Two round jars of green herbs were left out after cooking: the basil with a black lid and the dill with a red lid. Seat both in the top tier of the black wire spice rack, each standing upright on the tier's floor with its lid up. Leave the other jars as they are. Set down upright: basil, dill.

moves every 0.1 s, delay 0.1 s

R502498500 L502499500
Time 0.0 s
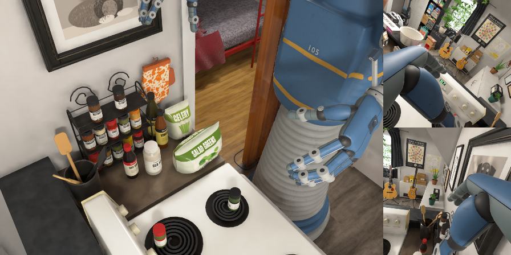C545 R482660538482586452411465470153t526483696i537667699m507668700r478668694e528610693 L567673407414548519516490598153t526517696i537333699m507332700r478331694e640567502

R502500500 L502500500
R502505500e498505495 L502505500e496509496
R502512500e498512495 L502512500e496517496
R502520500e498520495 L502521499e496524496
R502525499e497525495 L502526499e495529494
R502529499e496527495 L502530499e494531492
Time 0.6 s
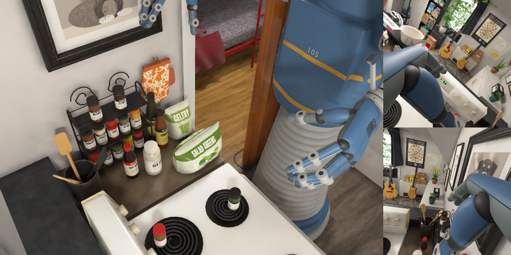C545 R482664539482586452411465470153t526483696i537667699m507668700r478668694e528614692 L567677407414548519516490598153t526517696i537333699m507332700r478331694e640571502

R503528499e496526495 L502528500e495530494
R503525500e497525496 L503526500e496529495
R503523500e498524496 L503523500e497528497
R502523501e498524496 L503524500e497528497
R502523500e498524495 L502524500e496528497
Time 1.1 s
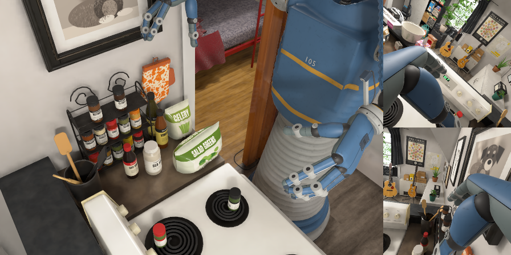C545 R482678538482586452411465470153t526483696i537667699m507668700r478668694e528628692 L568691407414548519517490598153t526517696i537333699m507332700r478331694e639585501

R502523500e497524495 L502524500e496528496
R502523499e497523495 L502524500e496528496
R502523500e498523495 L502523500e496527497
R502521500e498523495 L502522500e497527498
R502522500e498524496 L502522500e497527497
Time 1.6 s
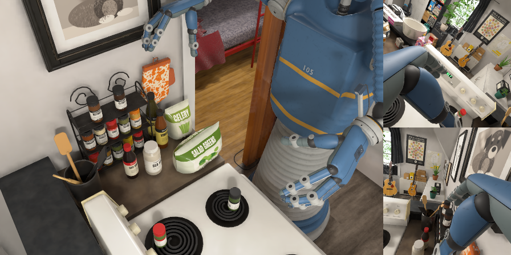C545 R482689538482586452411465470153t526483696i537667699m507668700r478668694e528639692 L567702407414548519516490598153t526517696i537333699m507332700r478331694e639596501

R502522500e498524495 L502523500e497528497
R502522500e498524495 L502523500e497528497
R502518500e499522495 L502519499e499526500
R502511500e499516496 L502512499e499520501
hold
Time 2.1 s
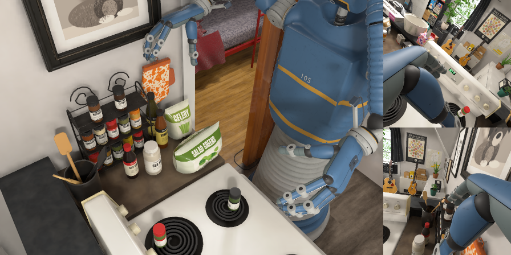C545 R482699538482586452411465470153t526483696i537667699m507668700r478668694e528650693 L567713407414548519516490598153t526517696i537333699m507332700r478331694e640607501

hold
hold
hold
R502500499
hold
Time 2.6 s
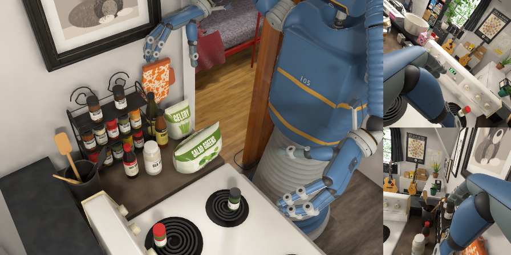C545 R482699539482586452411465470153t526483696i537667699m507668700r478668694e528650693 L568713407414548519516490598153t526517696i537333699m507332700r478331694e640607502

hold
Ri497500500m500480499r500492501
Ri494500500m500438484r500457498
Ri491500499m502413447r502407463
Ri493500499m504432426r503412423
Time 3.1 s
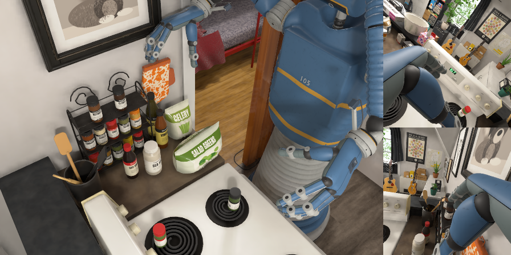C545 R482699538482586452411465470134t526483696i532667698m507619690r479635693e528650692 L568713407414548519516490598153t526517696i537333699m507332700r478331694e640607502

Rm503470443r500454425
Rr502491456
Rm500499493r502500487
Rm500500498r501499494
R506498497t500506502i499492501r500500497
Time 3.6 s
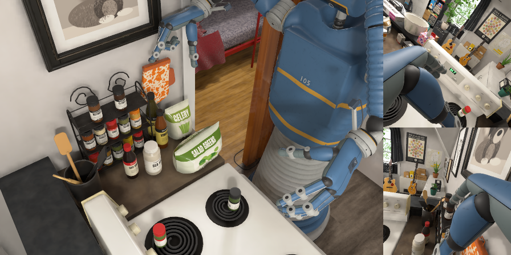C545 R482699538482586452411465470108t527482696i527663699m510570620r482565609e528650692 L568713407414548519516490598153t526517696i537333699m507332700r478331694e640607502

R518497489t500512502i499487501
R532495480501500500500
R544495470502501499500t500512500i500496498
R551497463503501499500t499510500i500493499
R553502458504501498500t500510500i500490500e504458438
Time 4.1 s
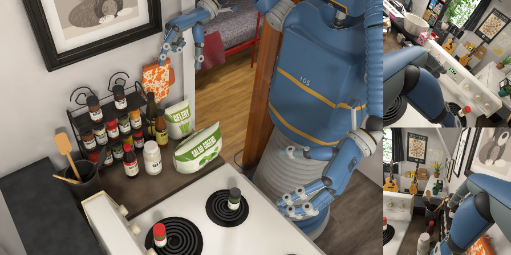C545 R492698531483586452411466471085t527499698i526648700m511570620r482565607e530639681 L568713407414548519516490598153t526517696i537333699m507332700r478331694e640607502

R552506456504501498500t500510500i500488500e504462433
R548511455504501497500t500510500i500489500e505467429
R545517454504501496500t500509500i500489500e506472426
R542522453505500496500t500509500i500488500e506479424
R539526453504500497500t500509500i500495500e506486424
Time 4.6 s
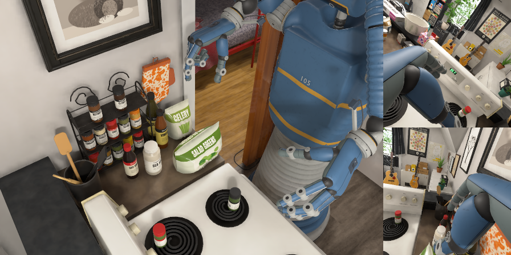C545 R512703513485589458409471471062t526512698i526631700m511570620r482565607e532625657 L568713406414548519516490598153t526517696i537333699m507332700r478331694e639607502

R535531453504500497500t500509500i500495500e505494424
R531535454503501497500t500509500i500497500e504501425
R526538455503501497500t500503499i501493499m500500499r500500499e502508427
R523541457t500499500i500498500m500500501r500500499 L500498502
R520545459501500498500t500502500i500497500m500500501
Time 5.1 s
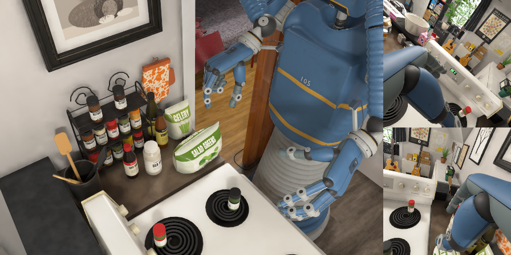C545 R527717492488593465407478472044t526525698i527622700m511570619r482565606e536621623 L568713406414548519516490598153t526517696i537333699m507332700r478331694e640607502

R517548461t501515498i501487498m500500497r500500497
R514549462t500504500i500501500m500501500r500500501
R512550463m500500501
R510552465
R508554467e497540447
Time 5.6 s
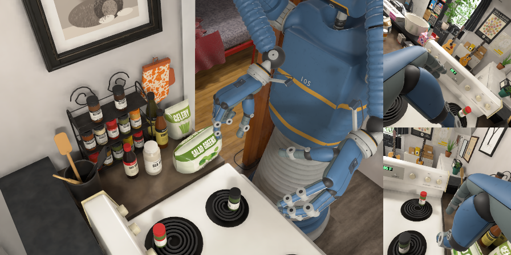C545 R535742472490594468406480472040t526529698i527621700m511570620r482565606e538632590 L568713406414548519516490598153t526517696i537333699m507332700r478331694e640607503

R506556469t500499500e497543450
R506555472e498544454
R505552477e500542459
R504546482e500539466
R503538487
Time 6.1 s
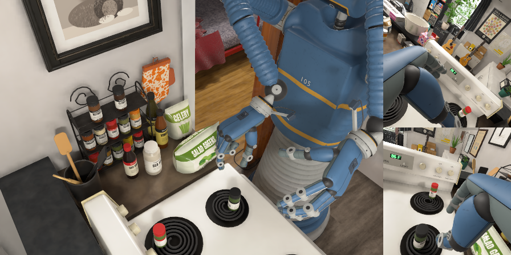C545 R538764459490594468406480471042t527528698i527622700m511570620r482565607e539645573 L568714406414548519516490598153t526517696i537333699m507332700r478331694e640607503

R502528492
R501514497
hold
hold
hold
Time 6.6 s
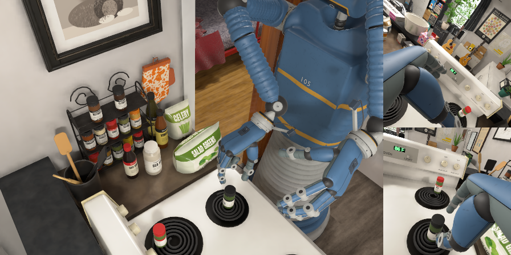C545 R539776454490594466406479471042t527528698i527622700m511570620r482565607e540654566 L568713406414548519516490598153t526517696i537333699m507332700r478331694e640607503

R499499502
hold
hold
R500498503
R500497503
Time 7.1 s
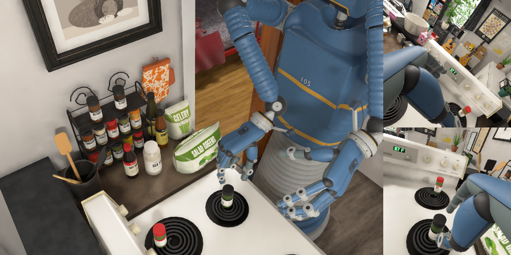C545 R539776454490594466406479471042t527528698i527622700m511570620r482565607e539654566 L568713406414548519516490598153t526517696i537333699m507332700r478331694e640607502

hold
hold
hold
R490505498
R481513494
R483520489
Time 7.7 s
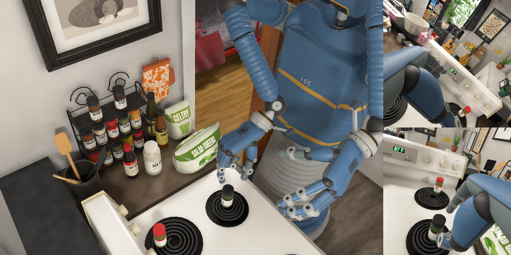C545 R537777454489594466406479472042t527528698i527622700m511570620r482565607e538656566 L568713406414548519516490598153t526517696i537333699m507332700r478331694e640607502

R494522486
R504520486
R507516488
R505508493
hold
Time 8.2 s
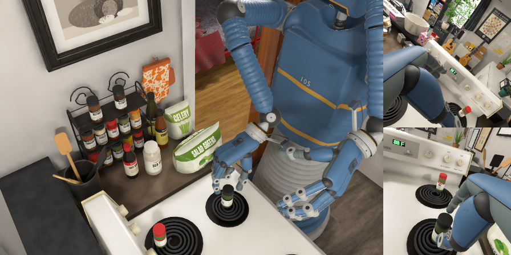C545 R535786448490594467406480471042t527528698i527622700m511570620r482565607e539662561 L568714406414548519516490598153t526517696i537333699m507332700r478331694e640607503

hold
hold
R500499502
hold
hold
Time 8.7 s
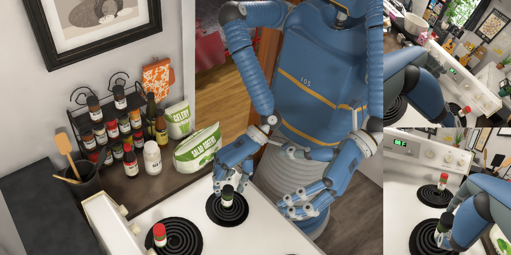C545 R535787447490594466406479472042t527528698i527622700m511570620r482565607e540664560 L568713406414548519516490598153t526517696i537333699m507332700r478331694e640607503

R502498501
hold
hold
hold
Rt500508500i500496500
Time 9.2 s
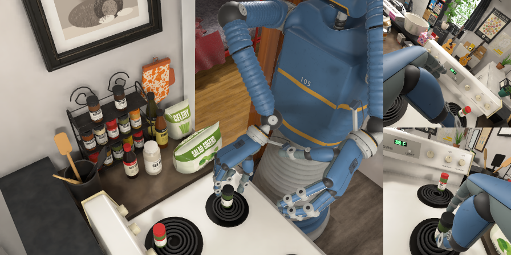C545 R536787447490594466406479472042t527528698i527622700m511570620r482565607e540663560 L568713406414548519516490598153t526517696i537333699m507332700r478331694e640607502

Rt500516500i501488500
Rt500515500
Rt500513500i501488500
Rt500505500i501488500
Rt500502499i500498499
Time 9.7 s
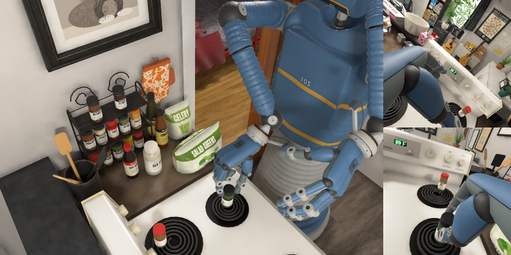C545 R535787447490594466406479472020t526544699i528610700m511570620r482565607e540663560 L568713406414548519516490598153t526517696i537333699m507332700r478331694e640607503

Rt501508498i501493498m500500496r500500496
Rt501515496i501489497m500499495r500500495
Rt501515496i501487497m500499495r500500495
Rt501516496i501485497m500500495r500500495
R500496502m500500495r500500495
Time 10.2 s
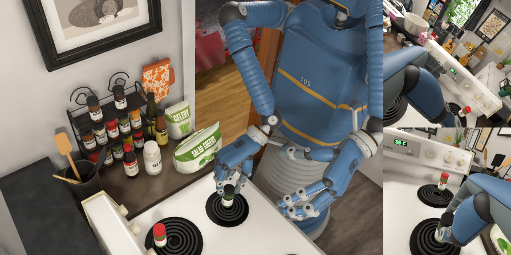C545 R536787447490594466406480471018t527545698i528609700m511569614r482565601e540664560 L568713406414548519516490598153t526517696i537333699m507332700r478331694e640607503

R500489502m500500495r500501495
R499479502m500500495r500501496
R497466502m500500495r500501496
R494455503m500500495r500501496e496480515
R487445503
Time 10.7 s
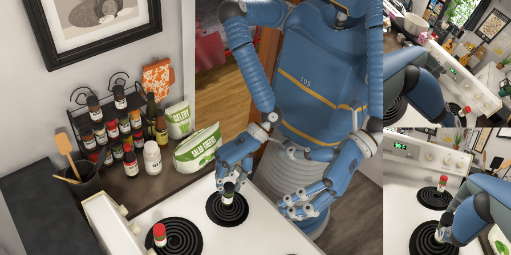C545 R535782447490594466406479472018t526545698i527609700m511569607r482566594e540660562 L568713406414548519517490598153t526517696i537333699m507332700r478331694e640607503

R481440505m500502497r500502498
R474438506
R470440507m500502498r500502499
R466442508500504500500
R462445509500509500500
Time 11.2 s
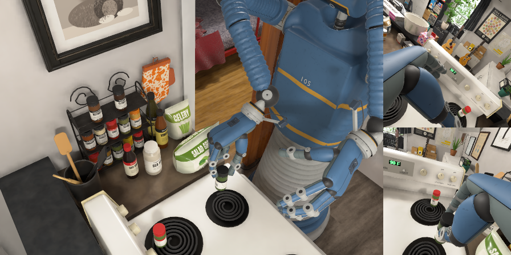C545 R525755449490594466406479472019t526545698i527609700m511572601r481569591e537644577 L568713406414548520517490598153t526517696i537333699m507332700r478331694e640607502

R459448510500513500500e500490511
R458451511500516500500e501494506
R455454513500518501500
R452457514500520501500
R450460516500521501500
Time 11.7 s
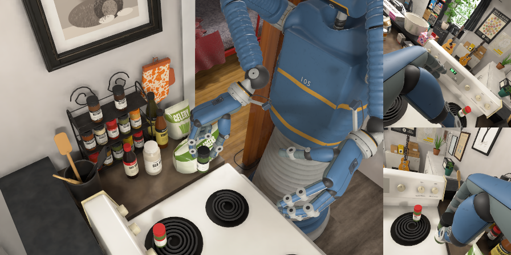C545 R508735453485594469402481490019t526545698i527609700m511572601r481569590e538639581 L568713406414548519516490598153t526517696i537333699m507332700r478331694e640607502

R449462517500522501500 L501498502
R448465519500522502500
R448468520500523502500
R447471521500523502500
R447473523500523502500
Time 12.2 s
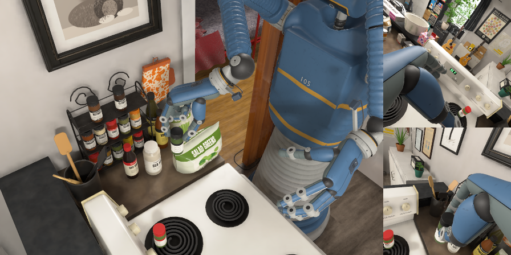C545 R483718461475594477405481525019t526545698i527609700m511572601r481569590e541639578 L568713406414548519516490598153t526517696i537333699m507332700r478331694e640607502

R445476526500523502500
R445479528500522502500
R445482530500521503500
R445486533500521503500
R446489535500519503500
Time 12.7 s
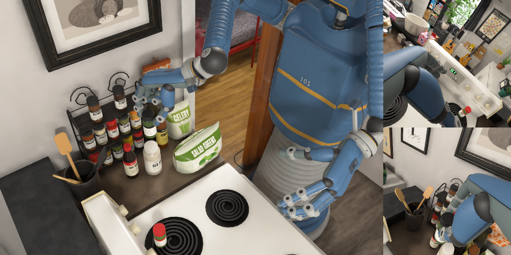C545 R460709472470594486417482553019t526545698i527609700m511572601r481569590e541646571 L568713406414548519516490598153t526517696i537333699m507332700r478331694e640607503

R448492538500518503500
R453496538501515503500
R460499538501512503500
R468501534501508503500
R475502529
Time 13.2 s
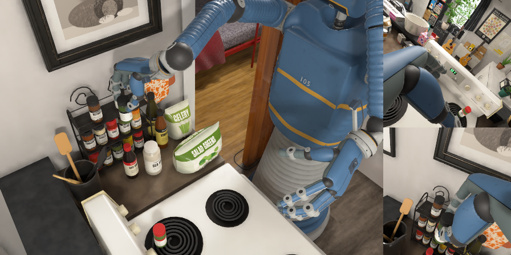C545 R437707489468594495434481573019t526545698i527609700m511572601r481569590e537659565 L568713406414548519516490598153t526517696i537333699m507332700r478331694e640607502

R486502519
R495501510
hold
hold
hold
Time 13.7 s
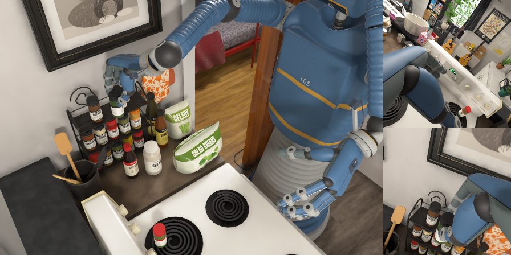C545 R431707494466594496436480574019t526545698i527609700m511572601r481569590e535659567 L568713406414548519516490598153t526517696i537333699m507332700r478331694e640607502

R494499513
R485499523
R477499533
R476500535499500500500
R479506530
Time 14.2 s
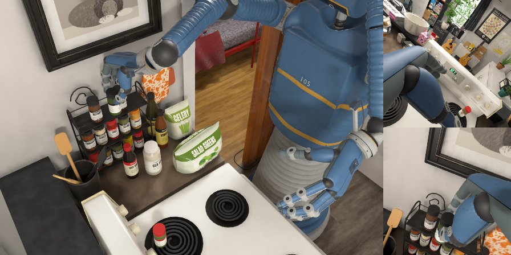C545 R427708499465594497436479574019t526545698i527609700m511572601r481569590e532657572 L568713406414548519517490598153t526517696i537333699m507332700r478331694e640607502

R485513523
R493519513
R498519506
R501517503
R502513502
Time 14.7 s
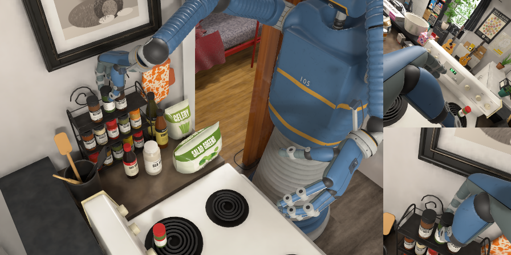C545 R420715507465594496436479574019t526545698i527609700m511572601r481569590e526656580 L568713406414548519516490598153t526517696i537333699m507332700r478331694e640607502

R502510503
R501507503
R501504503
hold
hold
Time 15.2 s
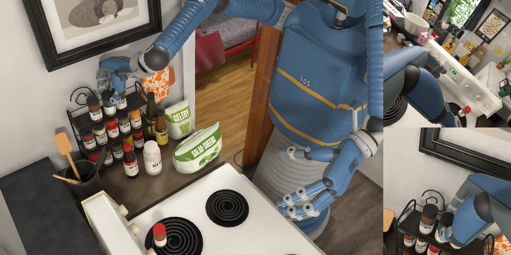C545 R420719508465593496436479574019t526545698i527609700m511572601r481569590e525657580 L568713406414548519516490598153t526517696i537333699m507332700r478331694e640607502

hold
R501501502t501511498i502489498
Rt500504499i500496499
Rt500499500i500501500
Rt500498500i500502500
Rt500496500i500502500
Rt500496500i499503500
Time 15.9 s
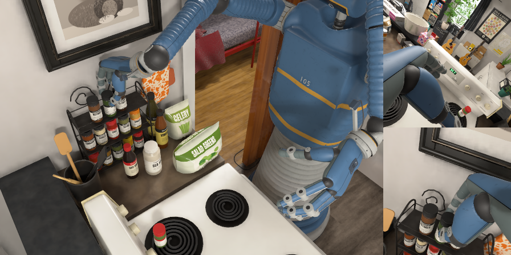C545 R420719508465594496436479574022t526544698i527611700m511572601r481569590e525657580 L568713406414548519516490598153t526517696i537333699m507332700r478331694e640607502

Rt500492500i499505500m500498508r500497507
Rt500494500i500502500m500499509r500498508
Rm500500510r500499509
Rm500500509r500499508
R501497502m500500503r500498507
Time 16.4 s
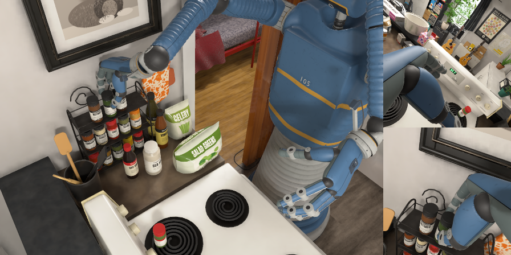C545 R420719508465594496436479574032t526535698i527616700m511571612r482567600e525657580 L568713406414548519516490598153t526517696i537333699m507332700r478331694e640607502

R502491502m499500504
R503482500m499500504r500499502
R506470495r500500501
R510464488m500500503
R516471476
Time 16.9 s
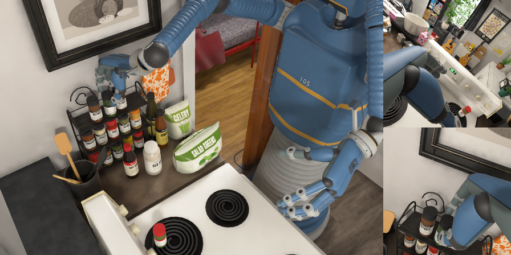C545 R421713506465594496436480574031t526535698i527616700m510570618r482565606e528656577 L568713406414548519516490598153t526517696i537333699m507332700r478331694e640607502

R520483467500499500500
R524498459499496500500
R527508454498491501500
R528516452496486502500
R528521453495483502500
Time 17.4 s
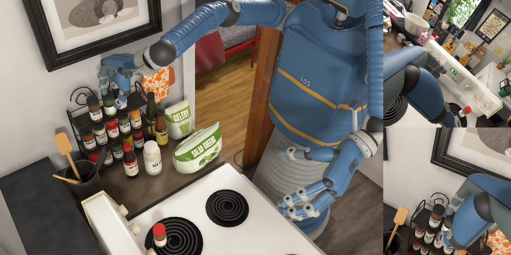C545 R430708488467594493432481570031t526535698i527616700m511570619r482565606e536661565 L568714406414548519516490598153t526517696i537333699m507332700r478331694e640607502

R527525456494480501500
R527527457493479499500
R525530459493478498500 L500498502
R524531460493478498500
R523532463493477498500
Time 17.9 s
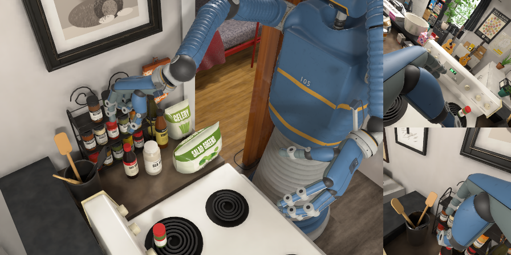C545 R441720467470593477414485549031t526535698i527616700m511570619r482565606e532657571 L568713406414548519517490598153t526517696i537333699m507332700r478331694e640607502

R523533464492477499500
R522534465492478499500e486513509
R523536465492478498500
R523539465493478498500
R523542464493478499500
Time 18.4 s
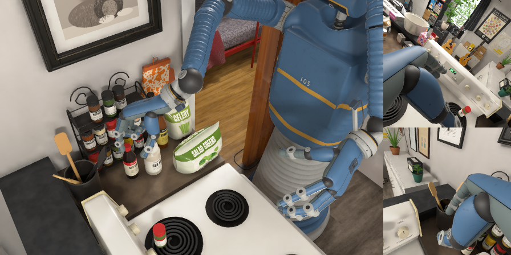C545 R450733450480590462403488522031t526535698i527616700m511570619r482565606e528658575 L568713406414548519517490598153t526517696i537333699m507332700r478331694e640607502

R523544464493480499500
R523545465493482499500
R523546466494486499500
R524547466496491500500 L501498502
R524546468497496500500
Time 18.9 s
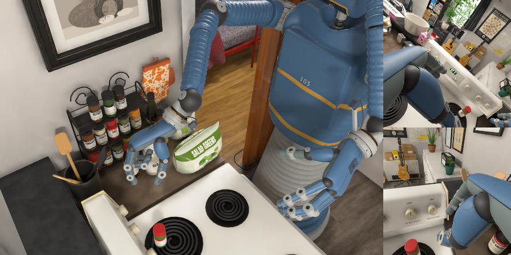C545 R461755431496587451401491492031t526535698i527616700m511570619r482565606e524673571 L568713406414548519516490598153t526517696i537333699m507332700r478331694e640607502

R523543471
R519538477
R516532482
R511523489
R507512495
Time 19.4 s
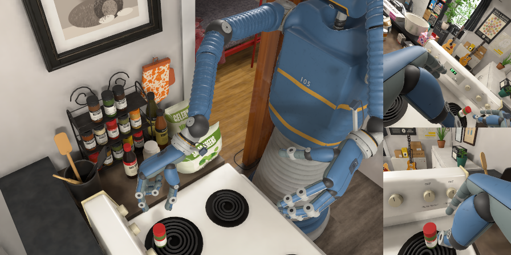C545 R468772419497586450401491490031t526535698i527616700m511570619r482565606e529684562 L568713406414548519516490598153t526517696i537333699m507332700r478331694e640607503

hold
hold
hold
hold
hold
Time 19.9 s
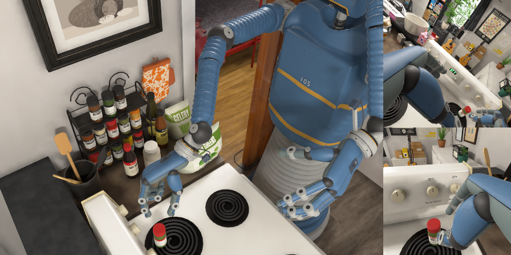C545 R470775417497586449401490490031t526535698i527616700m511570619r482565606e531687559 L568713406414548519516490598153t526517696i537333699m507332700r478331694e640607503

hold
R501498504
hold
hold
hold
hold
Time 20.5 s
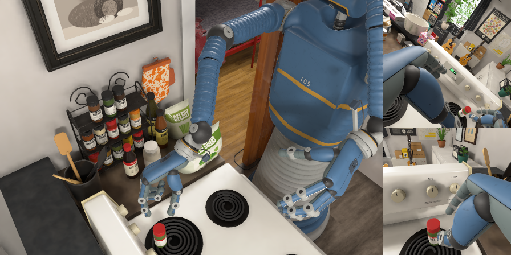C545 R470775418497586449401490490031t526535698i527616700m511570619r482565606e530687560 L568713406414548519516490598153t526517696i537333699m507332700r478331694e640607502

R502507492t500494500i499505499
R503515482
R505522477i499504500
R505522480
R504518486
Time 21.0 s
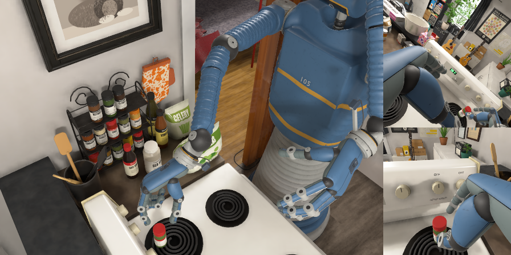C545 R471781411498587450401492489039t526530698i527621700m511570620r482565606e535695554 L568713406414548519516490598153t526517696i537333699m507332700r478331694e640607503

R503514491
R503508496t500499500
hold
hold
hold
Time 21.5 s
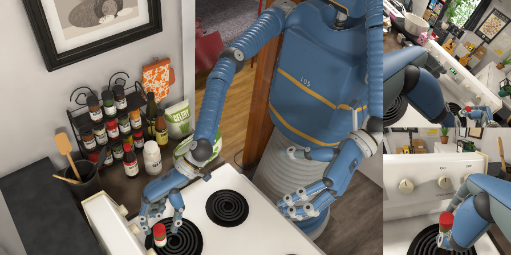C545 R471786407497586449401491490041t526529698i527621700m511570620r482565606e542705548 L568713406414548519516490598153t526517696i537333699m507332700r478331694e640607503

hold
hold
hold
R503497505
R503496505
R503496505
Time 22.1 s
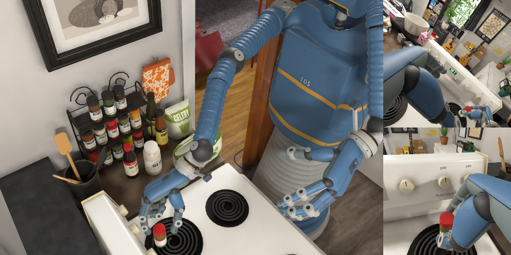C545 R471786407497586449401490490041t526529698i527621700m511570620r482565606e542705548 L568713406414548519516490598153t526517696i537333699m507332700r478331694e640607503

hold
hold
hold
Rt500511500i500491500
Rt500515500i501488500
Rt500514500i501487500
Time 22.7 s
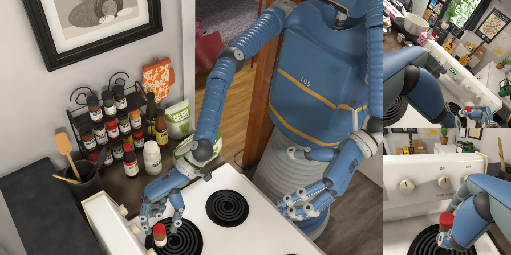C545 R471786407497586449401490490028t526538698i527614700m511570620r482565606e541705548 L568713406414548519516490598153t526517696i537333699m507332700r478331694e640607503

Rt500512500i501487500
Rt500501500i500497500
Rt501505498i501493498m500500497r500500497
Rt502511497i502488496m500499495r500500495
Rt502515496i502487496m500499495r500500495
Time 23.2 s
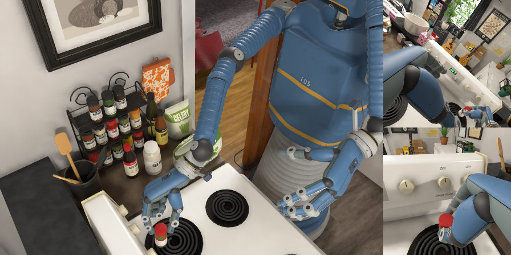C545 R471786407497586449401490490020t526543698i528607700m511570618r482565604e541705548 L568713406414548519516490598153t526517696i537333699m507332700r478331694e640607503

Rt501516497i501486497m500500495r500500495
Rm500500495r500500495
R503492505i502486497m500500495r500501496
R503485505m500500495r500501496
R502473506m500500495r500501496
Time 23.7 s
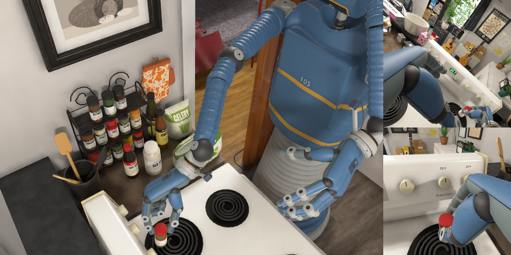C545 R471785407497586449401490490018t526544698i528607700m511570609r482566596e541704549 L568713406414548519516490598153t526517696i537333699m507332700r478331694e640607503

R502461508m500500495r500501496
R503450512m500501496r500501497
R505442517m500501497r500502497
R505438522m500502497
R506437527
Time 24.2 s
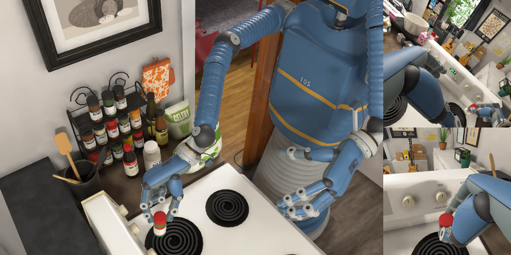C545 R472765411495585448401489491019t526544698i528607700m511571602r481568590e535685556 L568713406414548520517490598153t526517696i537333699m507332700r478331694e640607502

R506439531
R507442535
R506446539501502498500
R507448542501508498500
R506452543502514498500
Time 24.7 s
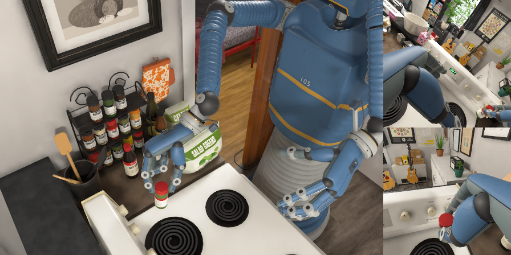C545 R474741426493585447401489495019t526544698i528607700m511572601r481568590e530662571 L568713406414548520517490598153t526517696i537333699m507332700r478331694e640607502

R507457541502518499500
R506463539502520499500
R505468538502521499500
R503471537503522499500
R502473536503522499500t503514497r500501500
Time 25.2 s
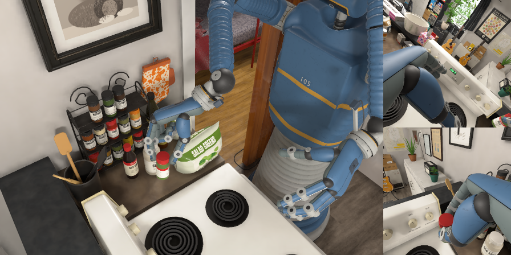C545 R476726441480585450403490521019t526544698i528607700m511572601r481568590e534649576 L568713406414548520517490598153t526517696i537333699m507332700r478331694e640607502

R502475535502522499500
R501477535502522499500
R500479535502522499500
R500480534502522499500
R499482534502523499500
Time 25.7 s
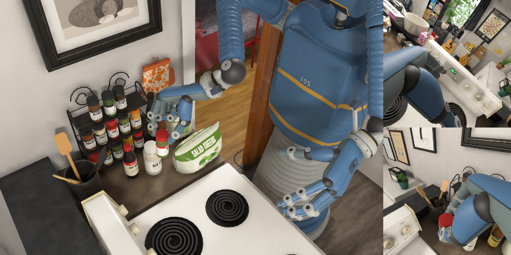C545 R475716457466585460415491552019t527544698i528607700m511572601r481569590e541642575 L568713406414548519517490598153t526517696i537333699m507332700r478331694e640607502

R497482534501523500500
R496484535501523500500
R495485536501522500500
R493486537501522499500
R492487538502522499500
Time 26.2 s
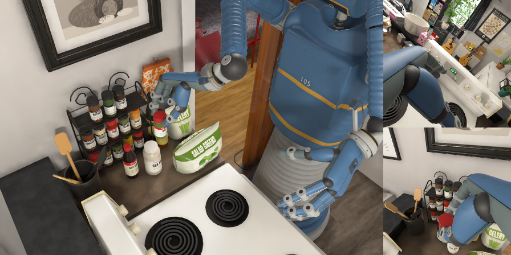C545 R473708474454585475440491579019t527544698i528607700m511572601r481569590e546641571 L568713406414548519516490598153t526517696i537333699m507332700r478331694e640607502

R490489538502523500500
R488490540501523500500
R484492541501523500500
R481493544501522500500
R477496545501521500500e498520485
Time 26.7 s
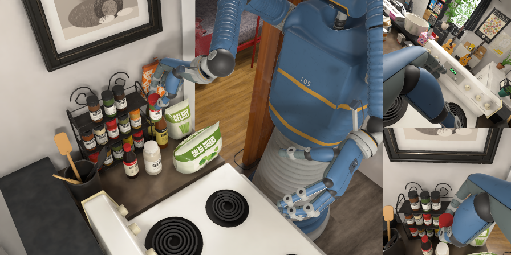C545 R466704491449586492470491595019t527544698i528607700m511572601r481569590e545645568 L568713406414548519516490598153t526517696i537333699m507332700r478331694e640607502

R475499544501519500500e497520486
R476500539501515500500e496517490
R479501533501509500500e495511495
R485501524e497507497
R492500515e499507495
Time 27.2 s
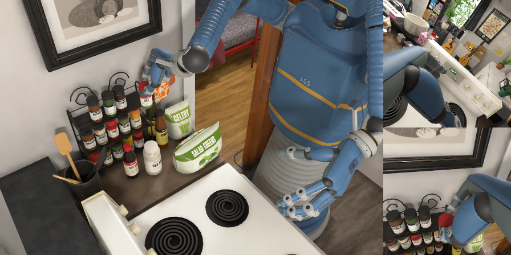C545 R457705506449586502489491599019t527544698i528607700m511572601r481569590e543646568 L568713406414548519516490598153t526517696i537333699m507332700r478331694e640607502

R498498507
hold
hold
hold
hold
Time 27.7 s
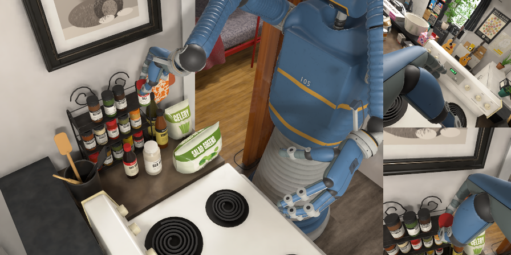C545 R455705508449586503489490599019t527544698i528607700m511572601r481569590e543645569 L568713406414548519516490598153t526517696i537333699m507332700r478331694e640607502

hold
R500499504
hold
R500499503
hold
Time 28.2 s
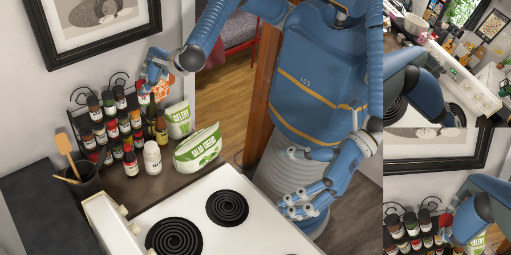C545 R455705509449586503489490599019t527544698i528607700m511572601r481569590e543645569 L568713406414548519516490598153t526517696i537333699m507332700r478331694e640607502

hold
R493499512
R486500523
R478501534
R476502537
R478507533
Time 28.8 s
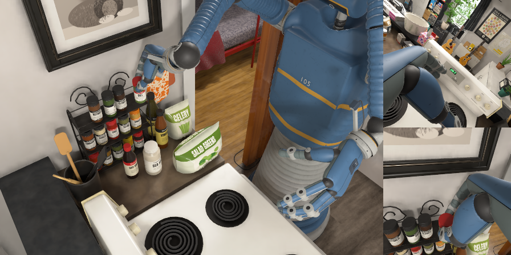C545 R448707517448586503489490599019t527544698i528607700m511572601r481569590e539642577 L568713406414548520517490598153t526517696i537333699m507332700r478331694e640607502

R484513526
R491519515
R496520507
R500518503
R501515502
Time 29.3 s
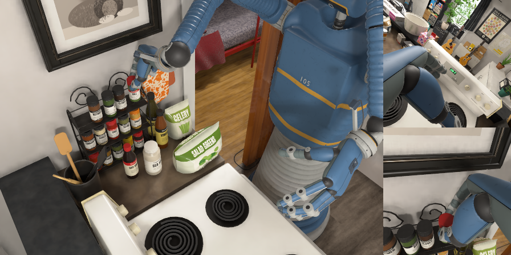C545 R444714524449586503489490599019t527544698i528607700m511572601r481569590e535642582 L568713406414548519516490598153t526517696i537333699m507332700r478331694e640607502

R502511503
R501508503
hold
hold
hold
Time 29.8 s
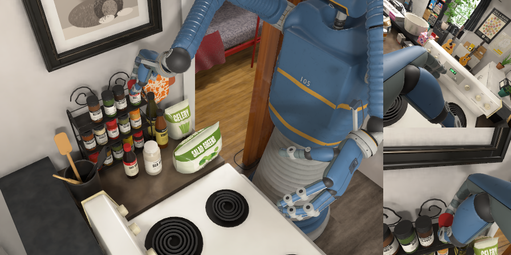C545 R444718524448586503489490599019t528544698i528607700m511572601r481569590e534643582 L568713406414548519516490598153t526517696i537333699m507332700r478331694e640607502

hold
Rt500507498i501493498
R501502502t499500500i500499500
Rt500498500i500501500
Rt500497500i500502500
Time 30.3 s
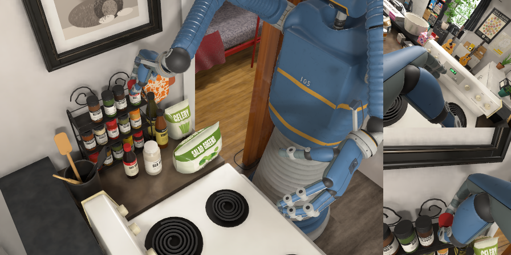C545 R444718524449586503489490599022t527543698i528609700m511572601r481569590e533644582 L568713406414548519516490598153t526517696i537333699m507332700r478331694e640607502

Rt500496500i499503500
Rt500493500i499507500m500499505r500498504
Ri499505500m500498511r500498508
Ri500502500m500497512r500498508
Rt499499500m500500510r500499509
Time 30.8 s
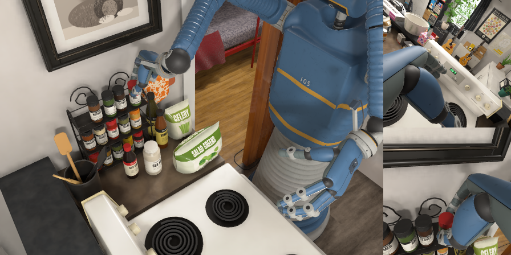C545 R444719524449586503489490599031t527535698i527615700m511569611r482567597e533644582 L568713406414548519516490598153t526517696i537333699m507332700r478331694e640607502

Rm500500504r500498508
R501495501m500500504r500498506
R501487501m500500504r500499503
R503476499
R506465497
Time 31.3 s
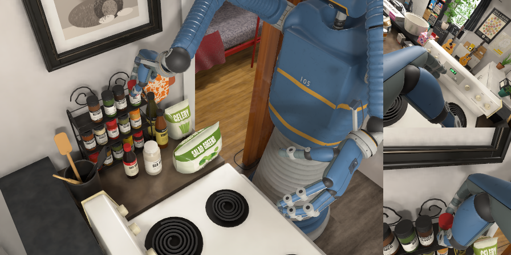C545 R444716524449586503489490599031t526535698i527615700m511569618r482565606e534643581 L568713406414548519516490598153t526517696i537333699m507332700r478331694e640607502

R513458492e515498483
R523454485e526495475
R533457478e531496469
R541463471
R544472470
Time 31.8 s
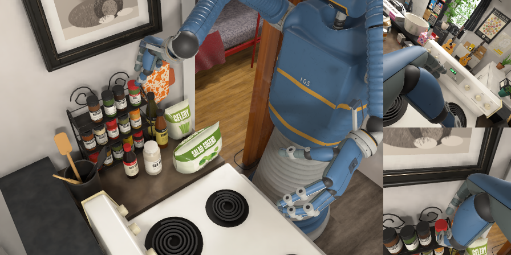C545 R454697515449586503489490599031t526535698i527615700m511569619r482565606e545637575 L568713406414548519516490598153t526517696i537333699m507332700r478331694e640607502

R542481471
R536488476
R530492481
R521495488
R512497495
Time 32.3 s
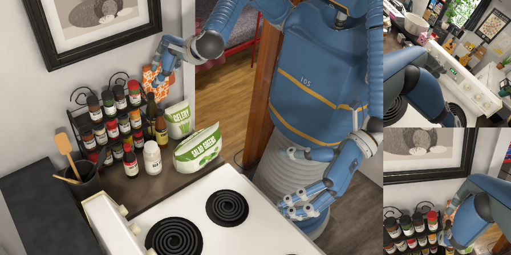C545 R470691504449586503489490599031t526535698i527615700m511569619r482565606e554638566 L568713406414548519516490598153t526517696i537333699m507332700r478331694e640607502

R505499500
hold
hold
hold
hold
hold
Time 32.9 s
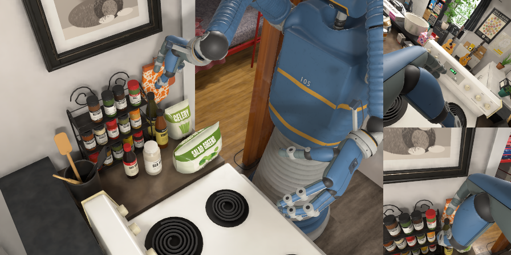C545 R471691503449586503489490599031t526535698i527615700m511569619r482565606e554638566 L568713406414548519516490598153t526517696i537333699m507332700r478331694e640607502

R501498502
hold
R501499502
hold
hold
hold
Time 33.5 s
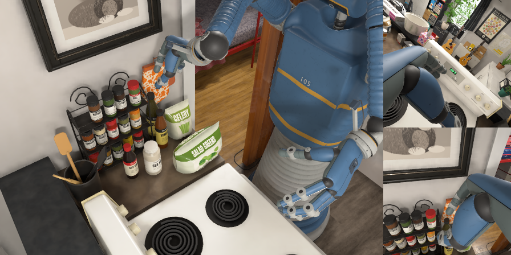C545 R471691503449586503489490599031t526535698i527615700m511569619r482565606e555638565 L568713406414548519516490598153t526517696i537333699m507332700r478331694e640607502

hold
hold
hold
hold
hold
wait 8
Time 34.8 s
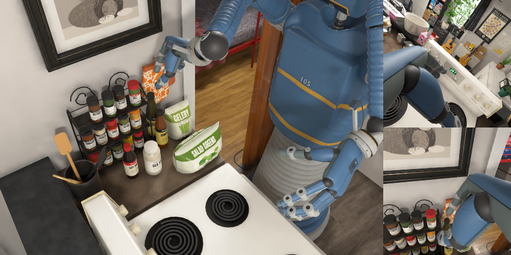C545 R471691503449586503489490599031t526535698i527615700m511569619r482565606e555638565 L568713406414548519516490598153t526517696i537333699m507332700r478331694e640607502

done
